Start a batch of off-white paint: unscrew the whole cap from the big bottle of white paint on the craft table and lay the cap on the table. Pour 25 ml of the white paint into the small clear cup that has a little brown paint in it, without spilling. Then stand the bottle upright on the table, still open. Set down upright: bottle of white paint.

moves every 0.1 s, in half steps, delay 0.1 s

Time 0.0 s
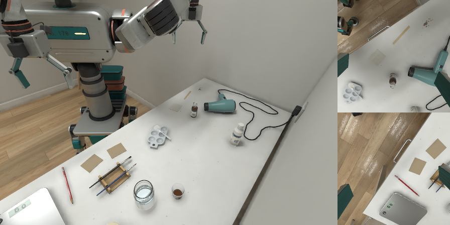C540 R397576370500600500600500504144e315514391 L528569479500600500600500504144e495526404

hold
L505510497492500498500
L512526495479502493492
L524548487462504489500
L536568478444506484482
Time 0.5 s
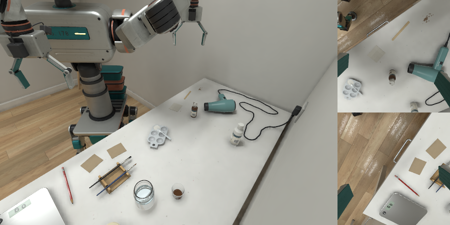C540 R397576370500600500600500504144e315514390 L530573478503599489600497503136e497522407

L550580465430508483500
L557584454422508481490
L562580441420506482500
L565576429421504485490
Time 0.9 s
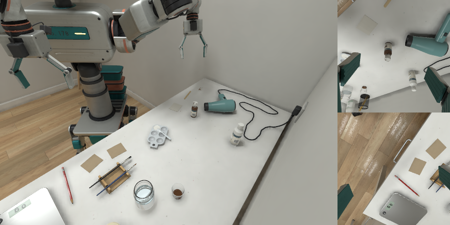C540 R397576370500600500600500504144e315514390 L539588470511583446599487502115e510511427

L568570418427504488500
L569566412433504490491
L568560408442502492500
L567554403450498496493
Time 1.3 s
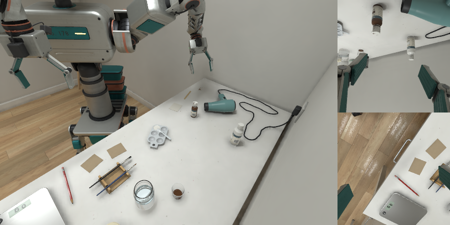C540 R397576370500600500600500504144e315514390 L551600455513552416598483505095e524512447

L564548400459496500500
L562546398467496502500
L561544395474494504500
L559544393482492506500
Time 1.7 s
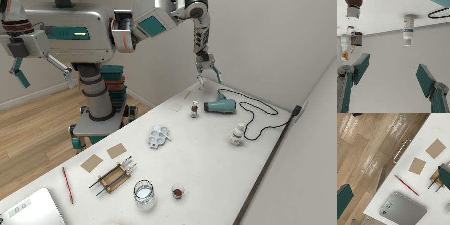C540 R397576370500600500600500504144e315514391 L564610434515530406598486511087e530522451

L555544392489488510500
L552544389497486512497
L546544388507482514500e464540394
L542546387515480516500e448536378
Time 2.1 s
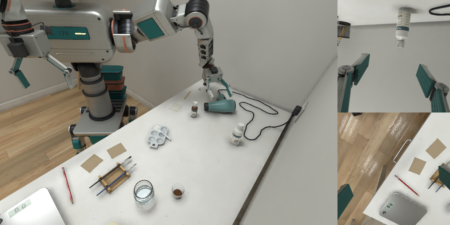C540 R397576370500600500600500504144e315514391 L573616417519528406598493518084e528530440

Re500500500 L534550387521476515500e430532367
L527554389527474517500e414526370
L519550404527474515500
L510544426526476512500
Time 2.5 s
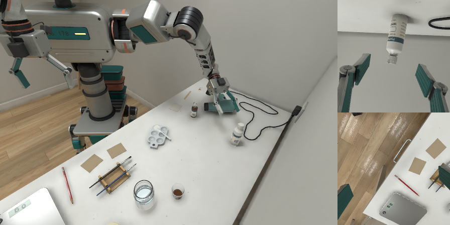C540 R397576370500600500600500504144e315515390 L579625398528542414595499531084e516535418

L503530453518484509500
L501516478
L501506494504496501500
hold
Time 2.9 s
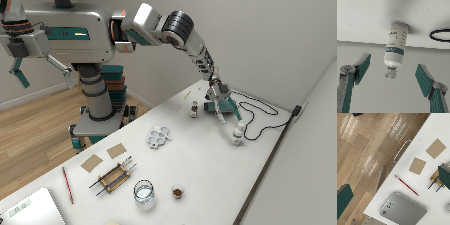C540 R397576370500600500600500504144e315515390 L579629392532550419593500537084e509536411

hold
L501500496500500500497
L506506483
L512516466500500500492
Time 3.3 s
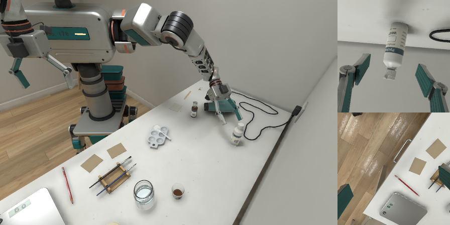C540 R397576370500600500600500504144e315515390 L580629391533550420593500538081e509537410

L521532448
L525546440502500500496
L524554444
L519556455
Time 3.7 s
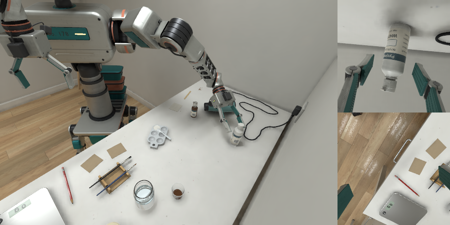C540 R397576370500600500600500504144e315515390 L584636381532550420593500537072e509544409

L511546470
L507536481
hold
L502510499500500500497
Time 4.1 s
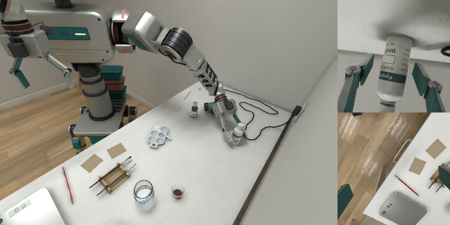C540 R397576370500600500600500504144e315515390 L585643377532550420593500538072e509550408

hold
L500500500500500500460
L500500500500500500460
L500498500500500500460
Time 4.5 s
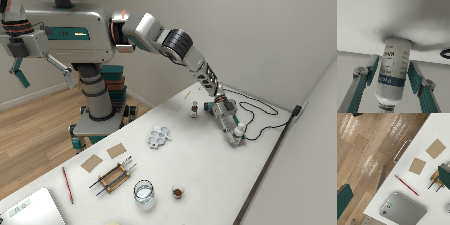C540 R397576370500600500600500504144e315515390 L585644377532550420593500537040e510550409

L500500500500500500490
L500500500500500500490
L500500500500500500490
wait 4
R504504501500512498497 L500478502
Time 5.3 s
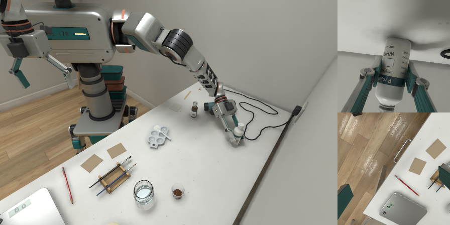C540 R397576370500600500600500504144e315515390 L585644377532550420593500537039e510550409

R509510504499528496486 L497454505e494460501
R518518509498548491500 L488422507500502500500
R528524513498564489486 L476406513500506498500
R537530517501576488500 L460402513500516500500
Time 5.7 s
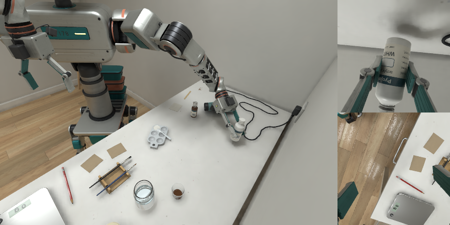C540 R400579371504600499598496479117e315517389 L584632379532550420593500537039e507541408

R543536519501582486482 L443410513498524500500
R548536524502582484500 L427424513497532497500e490430514
R549536526504582484480 L412438515498538493500e497438522
R553538529506582483500 L399452516497542489500e498440524
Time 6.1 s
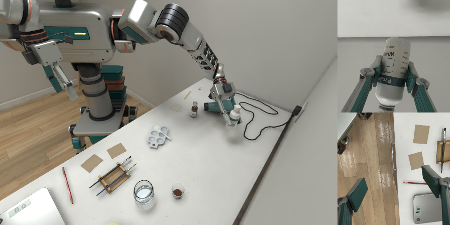C540 R408585375511599496574489434085e317523387 L571618381519549415598498521039e504528409

R555538528509582482481 L389466516497546487500e498440526
R557538528509582482500 L377478515498548485500e501442531
R554536530511580482486 L371486516498550485500
R556536532513578482500 L366498517500552484500
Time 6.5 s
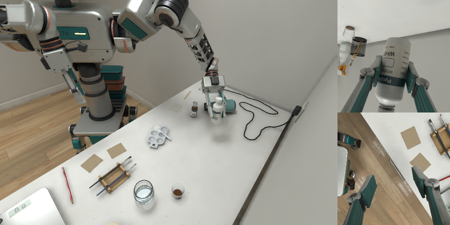C540 R418592381519598494531488406054e321531385 L551613384500548412599489494039e503518414

R554534530513576482493e529554493 L366506517502552482500
R553532529514572483500e526554494 L366514517502550482500
R549530528515570481500 L366518517505550481500
R548528530515568481500 L366524517505550481500
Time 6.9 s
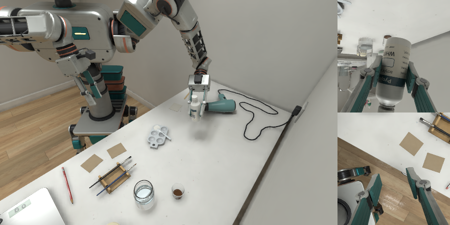C540 R427598386526596492485496401047e326540384 L527615387480550416591478465039e500512416

R546526530517568481500 L367528515507550481500
R544524529519566482500 L368534517507548481500
R545522527519566482500 L370536518509546480500
R543522527519566480500 L372540518509544480500e439498462
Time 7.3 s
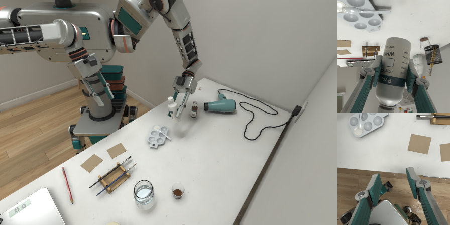C540 R436602391533594490447510416047e331548384 L504620389464557427574469440039e493510412

R540518528521568480500 L376540519511544480500e429498460
R538516528524568479500 L377544521513542481500
R538512528526570480500 L379546522513540481500
R532512528528570478500 L383546523513536481500
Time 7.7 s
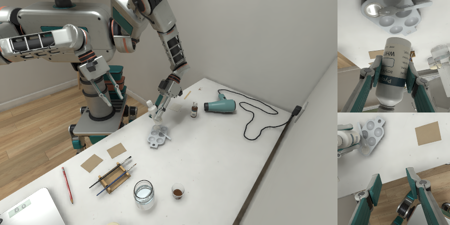C540 R443605396540591488420528448047e336557385 L481628392454567442551466421039e479510404

R529508526528568478500 L394546521512532484500e405516460
R521504522523558481500 L415538518509524488500e435508478
R515500516518544484500 L439528514506516491500e468498494
R508498508511526490500 L467514508e489494502
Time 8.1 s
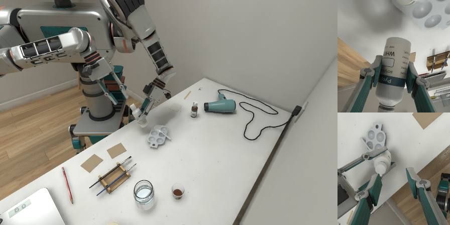C540 R447606400545588486411544485047e338565386 L465635395452575454535468412039e466512399

R503500505 L486504505502504499500
hold
hold
L500500500
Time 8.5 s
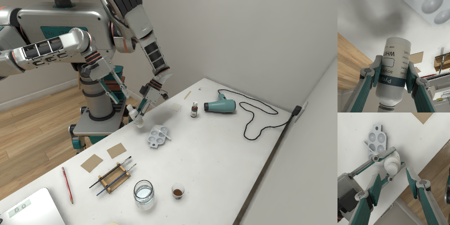C540 R448606401546587486411546491047e338566386 L463636396452576455533468411039e465512399

hold
R504508499
R511516498
R519530497e513510507
R524538496e517502506
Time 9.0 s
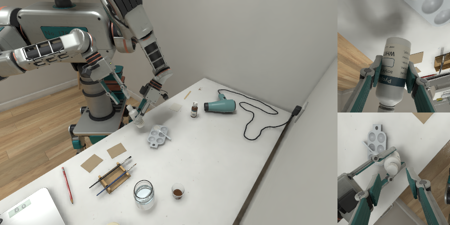C540 R449609401546587486411545491047e339567387 L463636396452575455533468411039e465512399

R526542494e517496506
R524540494e517502506
R520534495500500500500
R513526497
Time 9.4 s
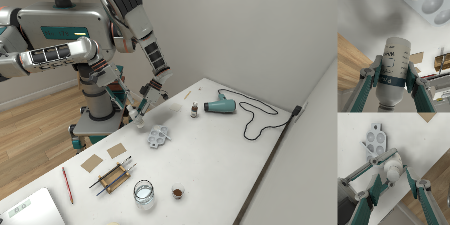C540 R453615400546588486411545491047e342567388 L463636396452575455533468411039e465512399

R507514498
hold
hold
R500500500500500500460
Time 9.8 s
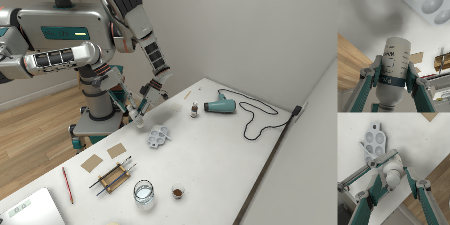C540 R455618399546588486411545491047e343568389 L463636396452575455533468411039e465512399

R500500500500500500460
R500500500500500500460
hold
R500500500500500500469
hold
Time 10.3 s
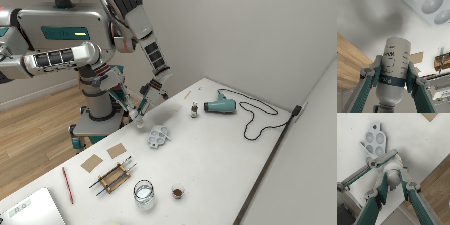C540 R455618399546588486411545491023e343569389 L463636396452575455533468411039e465512399

R500500500498494501500
R500500500480464505500
R500500500462428511500
R500500502449402516500
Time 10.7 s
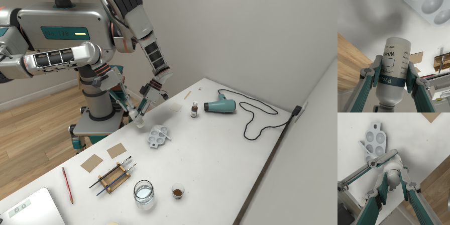C540 R455618399546588486412543478022e343566388 L463636396452575454534468412039e466512399

R500500502444392519500e499456498
R500500500444392519500e500476500
R500500500444392517500e500494500
R500500500444394517500e498498500 L500500500500502500500
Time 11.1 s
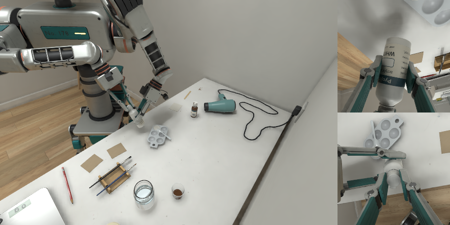C540 R455618399546588486444516418022e343560388 L463636396452575455533469411039e466512399

R500500500444394517500e498500500
R500500500444394517500e500500500 L500498500
R500500500446392518500e500504500
R500500500446392520500e500504500
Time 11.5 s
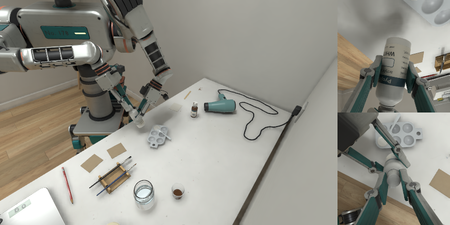C540 R455618399546587485507480402022e342560388 L463636396451575456532469411039e466512399

R500502500446394520500e500500500
R500502502444394517500e500500500
R500502500444392517500e500500500
R500502500444392519500e500504500
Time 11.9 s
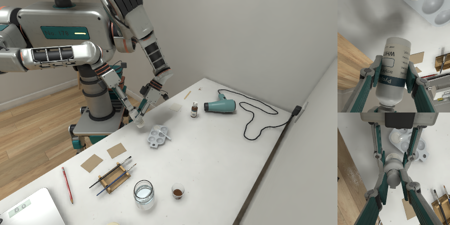C540 R455618399547587485565455439022e342560388 L463636396451575456532469411039e466512399

R500502500446394520500e502500500
R500502500446394520500e502500500
R500502500446396520500e502500500
R500502500455414516500e502502500
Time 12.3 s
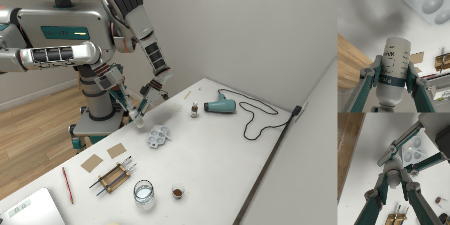C540 R455618399547587486588454510022e342560388 L463636396451575456533469411039e466512399

R500502500466436512523
R500502500482464508500
hold
R500502500498496501500
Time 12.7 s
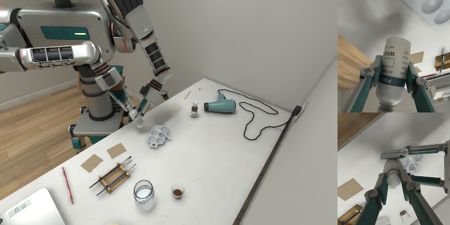C540 R454618399546587486580466549028e342559388 L463636396451575456532468411039e466512399

hold
R500500500
R500500500504506499500
R500500500522538495500
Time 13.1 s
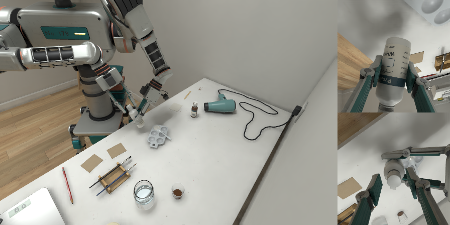C540 R454618399546587486580466550046e342559388 L463636396451575456532468411039e466512399

R500500500540576487500e501542502
R500500500554604482500 L500500500500498500500
R500500500558612481500e501548506
R500500500558614481500e501528504
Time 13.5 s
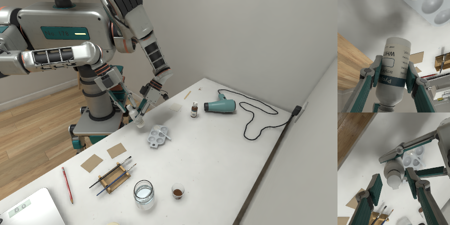C540 R454618399546588486588453500046e342567388 L463636396452575455533469411039e466512399

R500500500558614481500e501514502
R500502502560614482500e500504500
R500500500560614482500e500500500
R500498500558614481500e500494500
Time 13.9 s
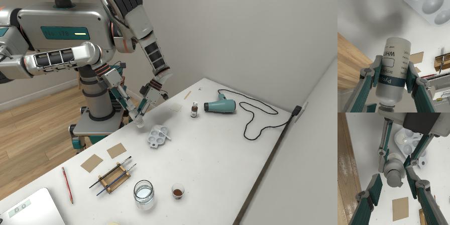C540 R454618399546588486556459428046e343568389 L463636396452575455533468411039e466512399

R500500500558614481500e500498500
R500500500558614481500e498500500
R500502500561614480500e498502500
R500500500561614480500e498500500
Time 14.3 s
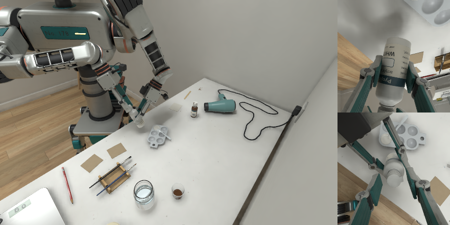C540 R454618399546588486489490401046e343568389 L463636396452575455533468411039e466512399

R500500500558612481500e498494500
R500500500558612481500e500498500
R500500500556608483500e500498500
R498498500540576487500
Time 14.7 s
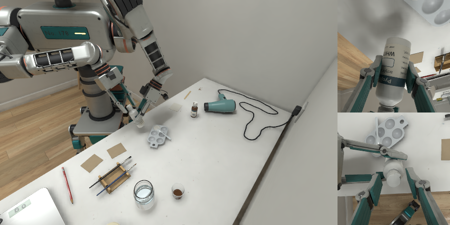C540 R455618399546588486429526434046e343568389 L463636396452575455533468411039e466512399

R498496501
hold
hold
hold
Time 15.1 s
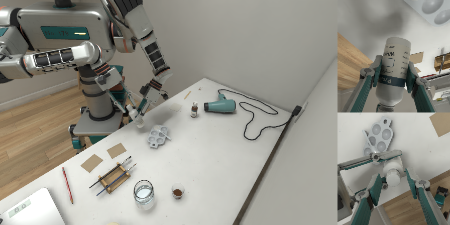C540 R454618400546588486417537458046e342568389 L463636396452575455533468411039e466512399

R500500500500500500460
R500500500500500500460
R500500500500500500460
R500500500500500500468
hold
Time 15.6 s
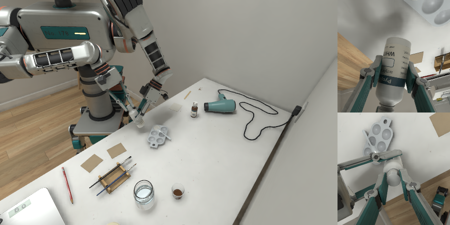C540 R454618399546588486417537458023e342568389 L463636396452575455533468411039e466512399

hold
R500500500489480503500
R500500500471444509500
R500500500455412516500
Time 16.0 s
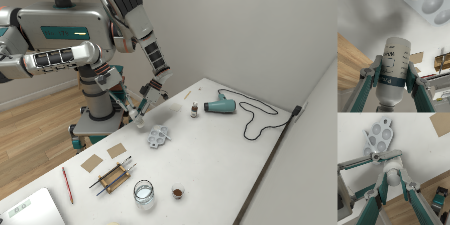C540 R454618399546588486420534451022e342566388 L463636396452575455533468411039e466512399

R500500500446398518500
R500500500444394517500e499472498
R500500500444392517500e499488498
R500500500444392517500e500500500
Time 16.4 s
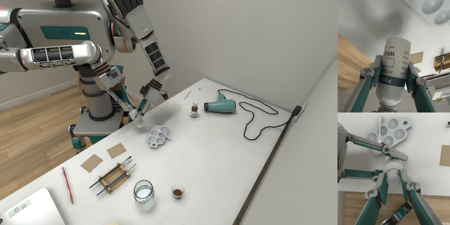C540 R454618399546588485464503407022e342560388 L463636396452575455533469411039e466512399

R500500500444392517500e500500500
R502500500444392519500e500504500
R501502502444392519500e502506500
R502502500444392519500e502500500
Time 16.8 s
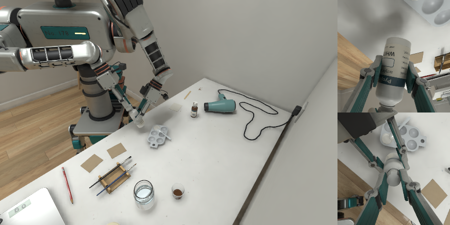C540 R454617399546587485530469410022e342560388 L463636396452575455533469411039e466512399

R500500500446392520500e500498500
R500500502446392520500e502500500
R500502502446392520500e502502500
R500502500444392519500e501504502
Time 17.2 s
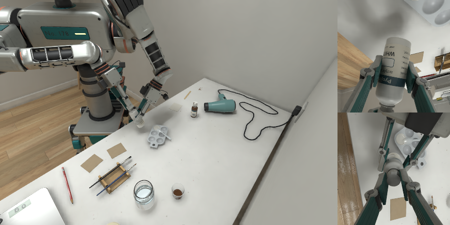C540 R454617399546587486579452463022e342560388 L463636396451575455533469411039e466512399

R500502502444392519500e501498502
R500502502450404519500e503496503
R500502500459424515500e504498501 L500498500500500498500
R500498500473450510500
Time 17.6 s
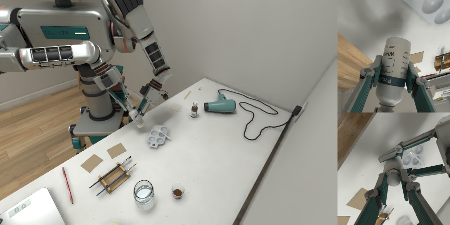C540 R454617399546588486586460533022e342560388 L463636396452575455533468411039e466512399

R496492501486474505500
R495488503
R495492503 L502500500
hold
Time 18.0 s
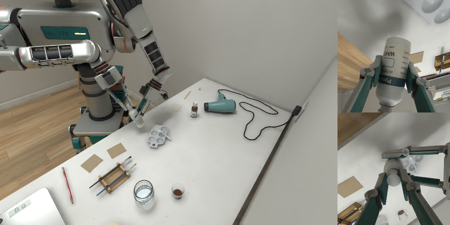C540 R454616400546588485580466550022e342558388 L463636396452575455533468411039e465512399

hold
hold
R491484504 L504498499
R483474504 L513492497500498502500
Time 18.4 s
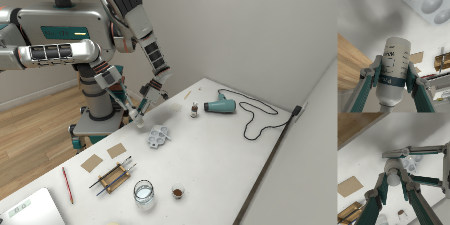C540 R453615400546588485580466550022e342558387 L463636396452576455533468411039e465512399

R473476500501500504500 L543476492500494510500
R469492492504500509500 L574458485500492518500
R465506481505500514500 L594446469502488525500
R462516470506500516500 L595440449503484532500
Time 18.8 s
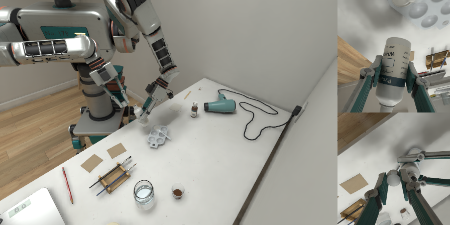C540 R448613399542590487581469549022e338554386 L474630393447571453540471413039e475508403

R457522457506500518500 L585438430504482534500
R455528448507502520500e487500495 L576440416506478536500
R457532442507502522500e490502498 L567446403506474536500
R455536440507502522500 L557454393506470536500
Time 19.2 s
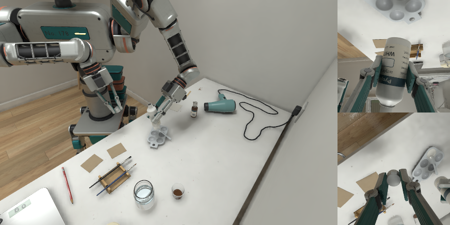C540 R440618390531595490585477548022e336554385 L489619379439560448555485418039e484508407

R458538438505500520500 L546462388507466537500
R459542439505500520500 L538472386513462540500
R463546440506500518500 L530482384517458541500e491542471
R465546440504502517500 L526492385521456540500e471550460
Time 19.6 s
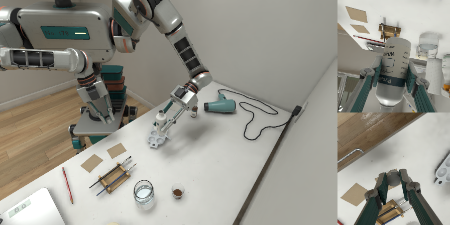C540 R433625379519598494587486547022e336555385 L497613359438550439573507432039e485515404

R468550445504502516500e507508504 L519506387524454537500e440568442
R470550447502502515500e517518506 L515518390527452531500e421578437
R475552453503500513500 L507534395528452528500
R477554459503500511500 L503546402531452526500
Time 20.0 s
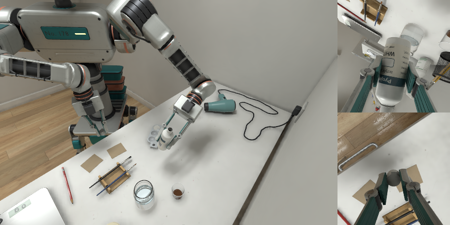C540 R428634369510599497589493546022e339558386 L500616340446548431584533457039e474527394

R483556467500500508500 L501562412532450522500
R484558471 L499576419535450517500
R489554479 L496582431532454512500
R493548486500500500500 L495580445527460507500e422578481
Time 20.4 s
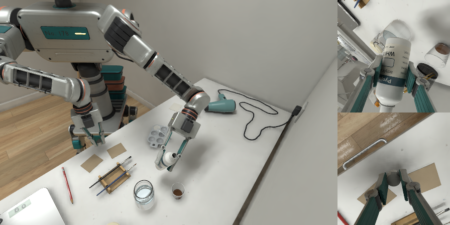C540 R425644364506600497589496546022e341563387 L500628325459557429586550490039e460541388

R498536493 L494568464520470503500e433566488
R500526498 L495552478515478499500e452548492
L498530489
R500506500 L499514496
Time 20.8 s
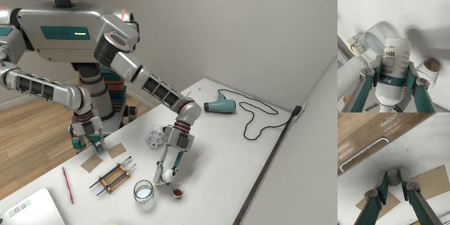C540 R424650363506600497589495546022e341566388 L499638319469564430586551508039e452550386

hold
hold
hold
hold
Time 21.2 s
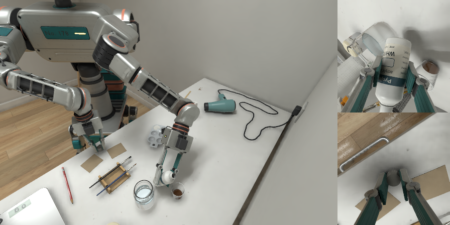C540 R424650363506600497589496546022e341566388 L499638319469564430586551509039e451551386

hold
hold
R500504500
R500506500500500500523
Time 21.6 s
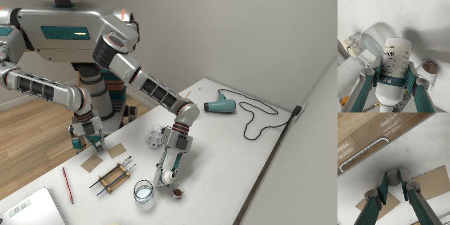C540 R424650363506600497589496546022e341566388 L499638319469564430586551509039e451551386

hold
hold
hold
hold
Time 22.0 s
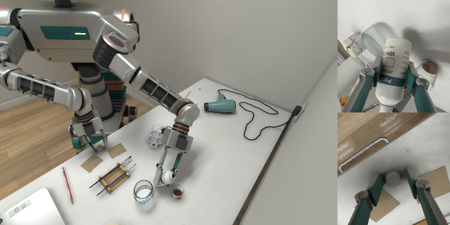C540 R425650363506600497589496546045e342567388 L499638319469564430586551509039e451551386

hold
R498498500 L500500500501498502500
R498486500 L500502502507498514500
R496468501 L497502503514500526500
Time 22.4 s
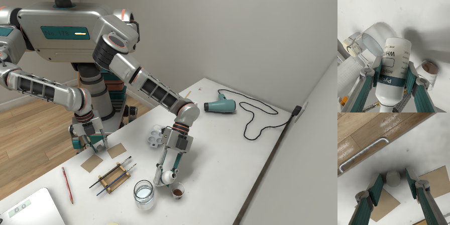C540 R424650363506600497589496546046e341566388 L499638319468564430584553510039e452551386

R494440501 L497504503518500535500
R491420502 L497506503520500538500
R487408501 L497508503520500538500
R485410502 L497508503520500538500
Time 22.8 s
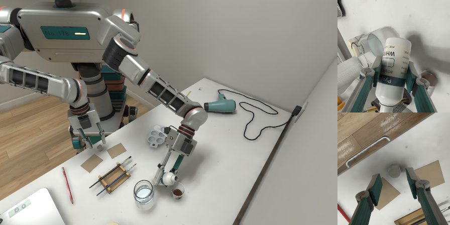C540 R423637363507600497589495546046e338558386 L499639320454563438571569517039e462553387

R487424501 L497504505520500538500e553536509
R489442502 L495498505518500537500e545542509
R494466501 L493490504518500537500
L493482502518500535500
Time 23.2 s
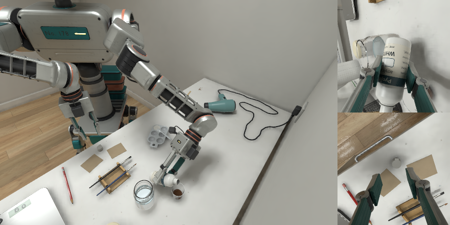C540 R421626363507600497589495546046e335551385 L498640320440558445553581526039e471560388

L496484501512500526500
hold
R500500500
hold
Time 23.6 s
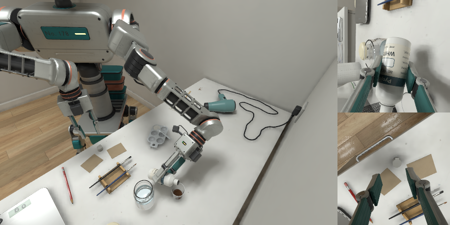C540 R421625363506600497589496546046e335550385 L497638321433553448544584531039e475562390

hold
hold
L500492502506500510500
L500484502511500521500
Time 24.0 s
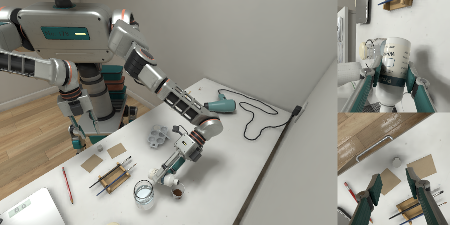C540 R421625363506600497589496546046e335550385 L497637321433553448543585531039e476562390

L500480502514500528500
L500480502515500530500
L498480501515500530500
L498480501514500528500
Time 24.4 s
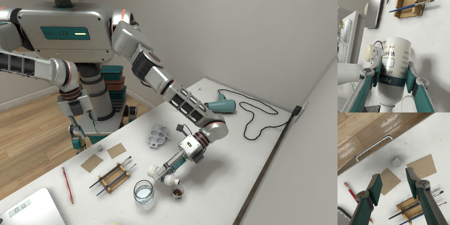C540 R421625363506600497589496546046e335550385 L497634321424545453527588540039e483567393

L498486501510500519500
hold
hold
hold
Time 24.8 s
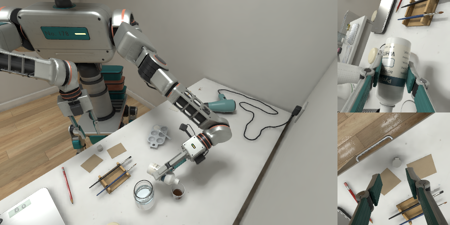C540 R421625363506600497589495546046e335550385 L496632321420540455520588543039e487569395

hold
hold
hold
hold
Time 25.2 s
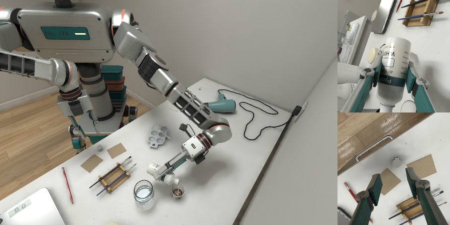C540 R421625363506600497589496546046e335550385 L496632321420540455520588543039e487569394

L500494500502500507500
L500490500505500514500
L500492500505500512500
hold
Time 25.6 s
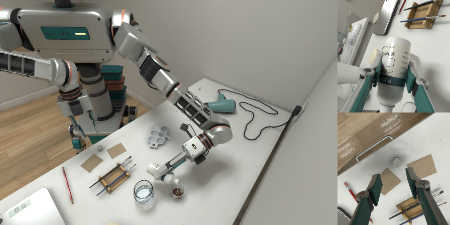C540 R421625363506600497589496546046e335550385 L496631321418537456515588546039e489571396

hold
hold
hold
hold
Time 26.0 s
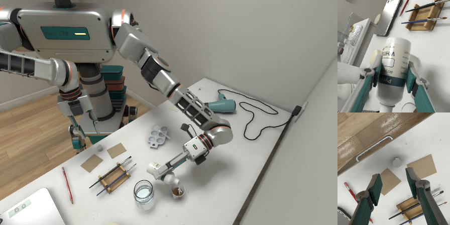C540 R421625363506600497589496546046e335550385 L496631321418536456514588546039e489571396

hold
hold
hold
hold
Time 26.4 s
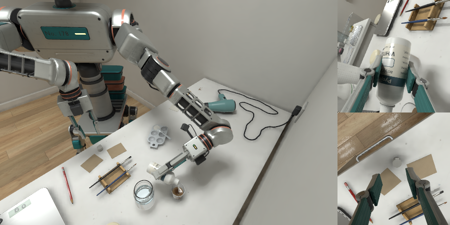C540 R421625363506600497589496546046e335550385 L496631321418536456515588546039e489571396

hold
hold
hold
hold
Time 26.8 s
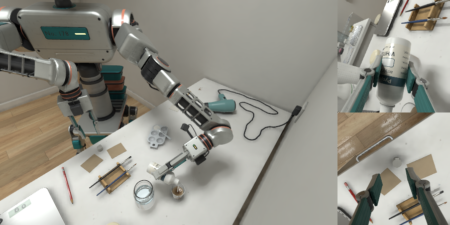C540 R421625363506600497589496546046e335550385 L496631321418536456515588546039e489571396

hold
hold
hold
hold
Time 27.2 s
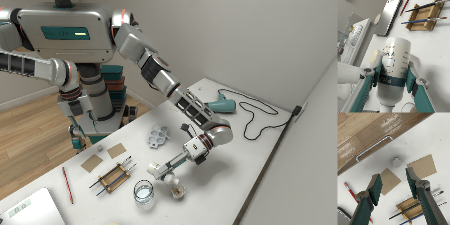C540 R421625363506600497589496546046e335550385 L496631321418536456515588546039e489571396

L502508500495500488500
L502518499487500476500
L502522499483500467500
L502524499482500463500e443472474
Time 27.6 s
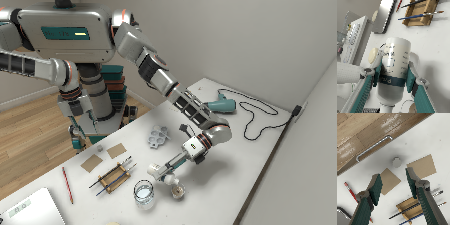C540 R421625363506600497589496546046e335550385 L496633321422543453524588540039e485568393

L504524501482500463500
L502524500482500463500
L504524499482500465500
L505522497484500465500
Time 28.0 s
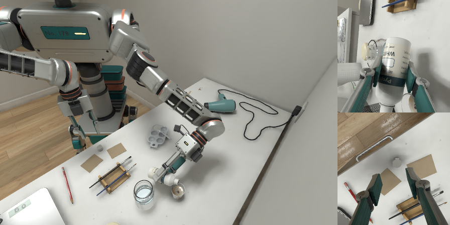C540 R421625363506600497589496546046e335550385 L497638321434553448544584530039e474563389

L504516499489500477500
L500506498495500488500
L500502500
L500500500
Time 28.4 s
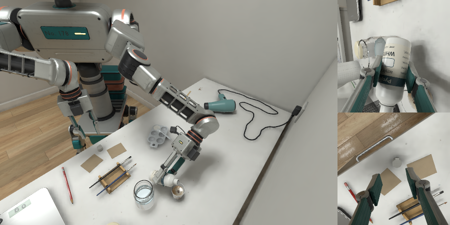C540 R421625363506600497589496546046e335550385 L498640320439558445553581526039e470562388

hold
hold
hold
hold
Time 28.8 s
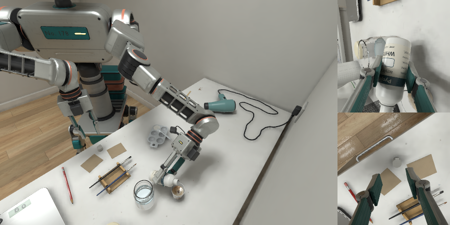C540 R421625363506600497589496546046e335550385 L498640321439558445553581526039e470562388

hold
hold
hold
hold
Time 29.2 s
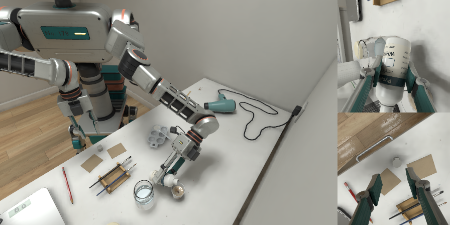C540 R421625363506600497589496546046e335550385 L498640321439558445553581526039e470562388

hold
hold
hold
hold
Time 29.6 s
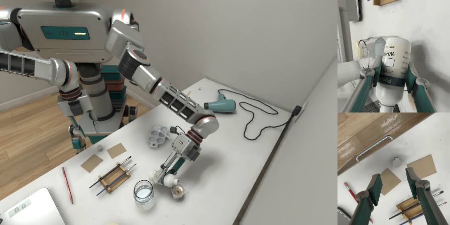C540 R421625363506600497589496546046e335550385 L498640321439558445553581526039e470562388

hold
hold
hold
hold
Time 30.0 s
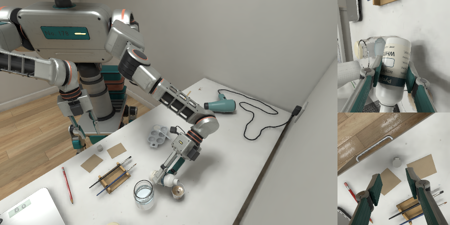C540 R421625363506600497589496546046e335550385 L498640321439558445553581526039e470562388

hold
hold
hold
hold
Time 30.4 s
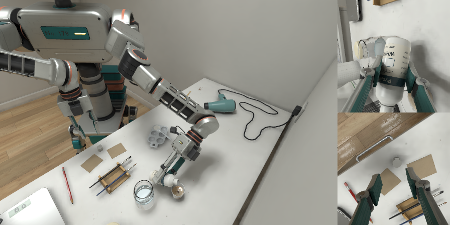C540 R421625363506600497589496546046e335550385 L498640321439558445553581526039e470562388

hold
hold
hold
hold
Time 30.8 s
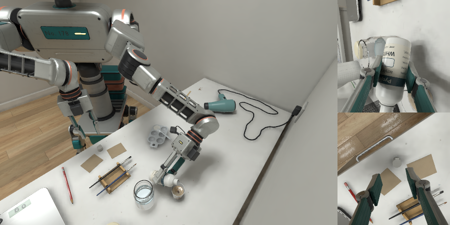C540 R421625363506600497589496546046e335550385 L498640321439558445553581526039e470562388

hold
hold
hold
hold
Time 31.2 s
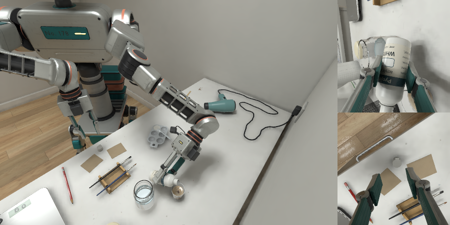C540 R421625363506600497589496546046e335550385 L498640321439558445553581526039e470562388

hold
hold
L502504499496500493500
L502506499491500485500
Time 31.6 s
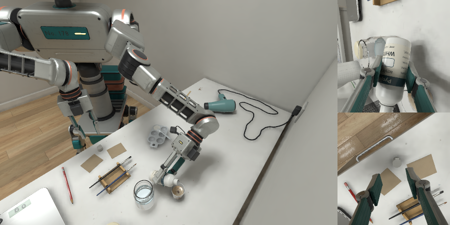C540 R421625363506600497589496546046e335550385 L498640321440558445554580526039e470562388

L505502497487500476500
L505496497485500470500
L505492497482500463500
L502492499481500460500
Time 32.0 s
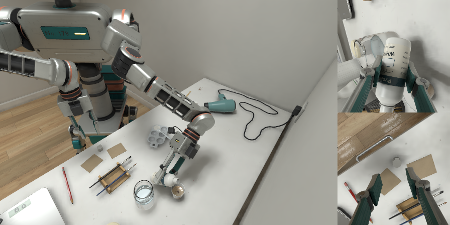C540 R421625363506600497589496546046e335550385 L499640320453563438569570518039e462559386

L500492498479500460500
L502490500479500460500
L512480509479500460500e449476498
L524466520478502462500e459472500
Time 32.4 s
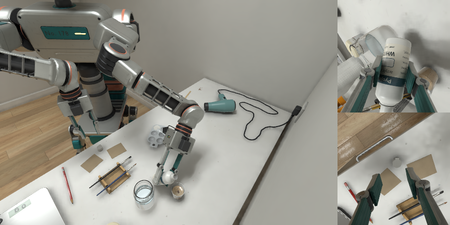C540 R421625363506600497589496546046e335550385 L499638320467564431583555510039e450555386

L534458531478504462500
L536458538478506462500
L536464538478506464500
L534472539478506464500
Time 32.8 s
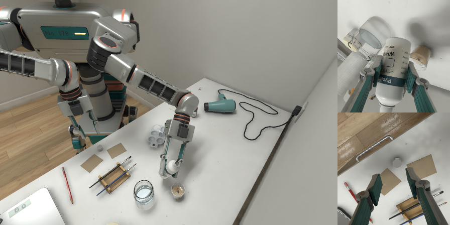C540 R421625363506600497589496546046e335550385 L505631326480561423594534502039e445552386

L533482541478506462500
L532488545478506462500
L533500551478508464500
L535512558481510469500
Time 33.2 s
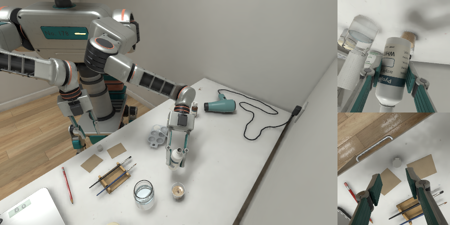C540 R421625363506600497589495546046e335550385 L511628334490554416599511495039e443554386

L535542560487510478500
L531564557494510490500
L521570540
L513558524e532540504
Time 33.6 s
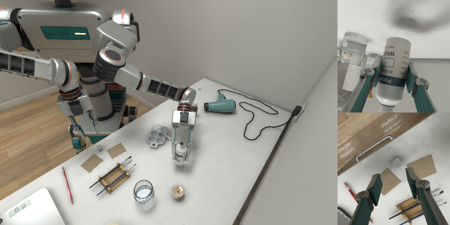C540 R421625363506600497589496546046e335550385 L517637344490550414599501489039e450565386

L504540509e518522502
L501528504
L500514500
L500506500500500500540
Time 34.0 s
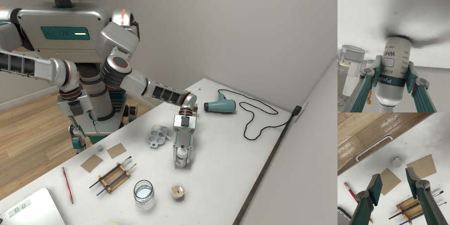C540 R421625363506600497589496546046e335550385 L517643346490550414599501489039e453569386

L500502500500500500540
L500500500500500500540
L500500500500500500539
hold
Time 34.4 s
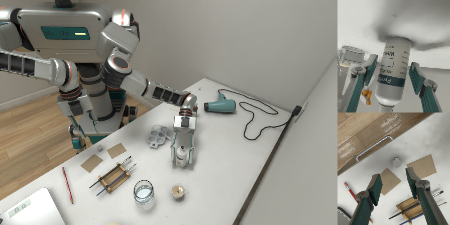C540 R421625363506600497589496546046e335550385 L517643345490550414599501489081e453569386

hold
L499500504
L502492519
L505482540
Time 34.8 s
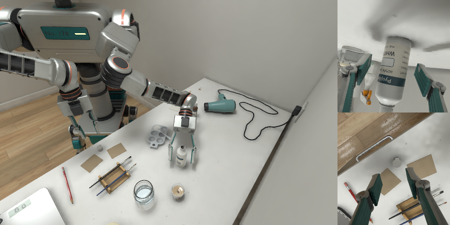C540 R421625363506600497589496546046e335550385 L517643347490550414599501488080e453569386

L509460564
L511440581
L513420581
L511410573e530442497
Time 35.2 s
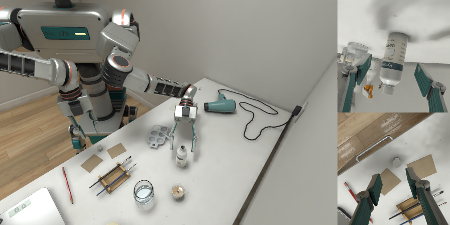C540 R421625363506600497589496546046e335550385 L519634359490550414599500489080e454566386

L508416553
L504430534
L502458519
L501480506
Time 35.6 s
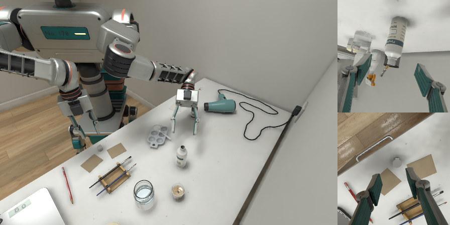C540 R421625363506600497589496546046e335550385 L520621367490550414599501489080e458556386

hold
hold
hold
hold
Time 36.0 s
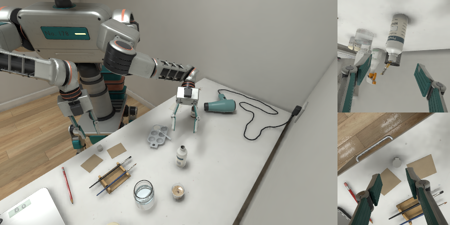C540 R421625363506600497589496546046e335550385 L520620367490550414599501489080e459555386

hold
hold
hold
hold
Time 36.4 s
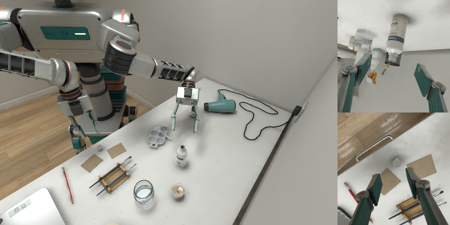C540 R421625363506600497589496546046e335550385 L520620367490550414599501488080e459555386

hold
hold
hold
hold
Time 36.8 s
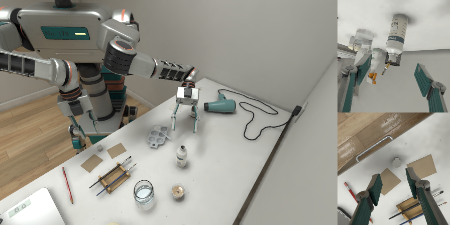C540 R421625363506600497589496546046e335550385 L520620367490550414599501488080e459555386

hold
hold
hold
hold
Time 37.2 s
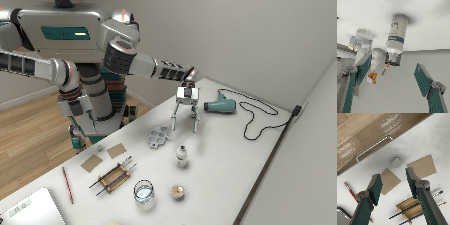C540 R421625363506600497589496546046e335550385 L520620367490550414599501488080e459555386

hold
hold
hold
hold
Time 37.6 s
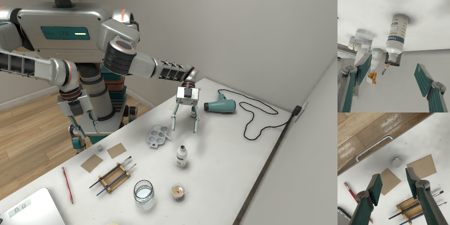C540 R421625363506600497589496546046e335550385 L520620367490550414599501488080e459555386

done
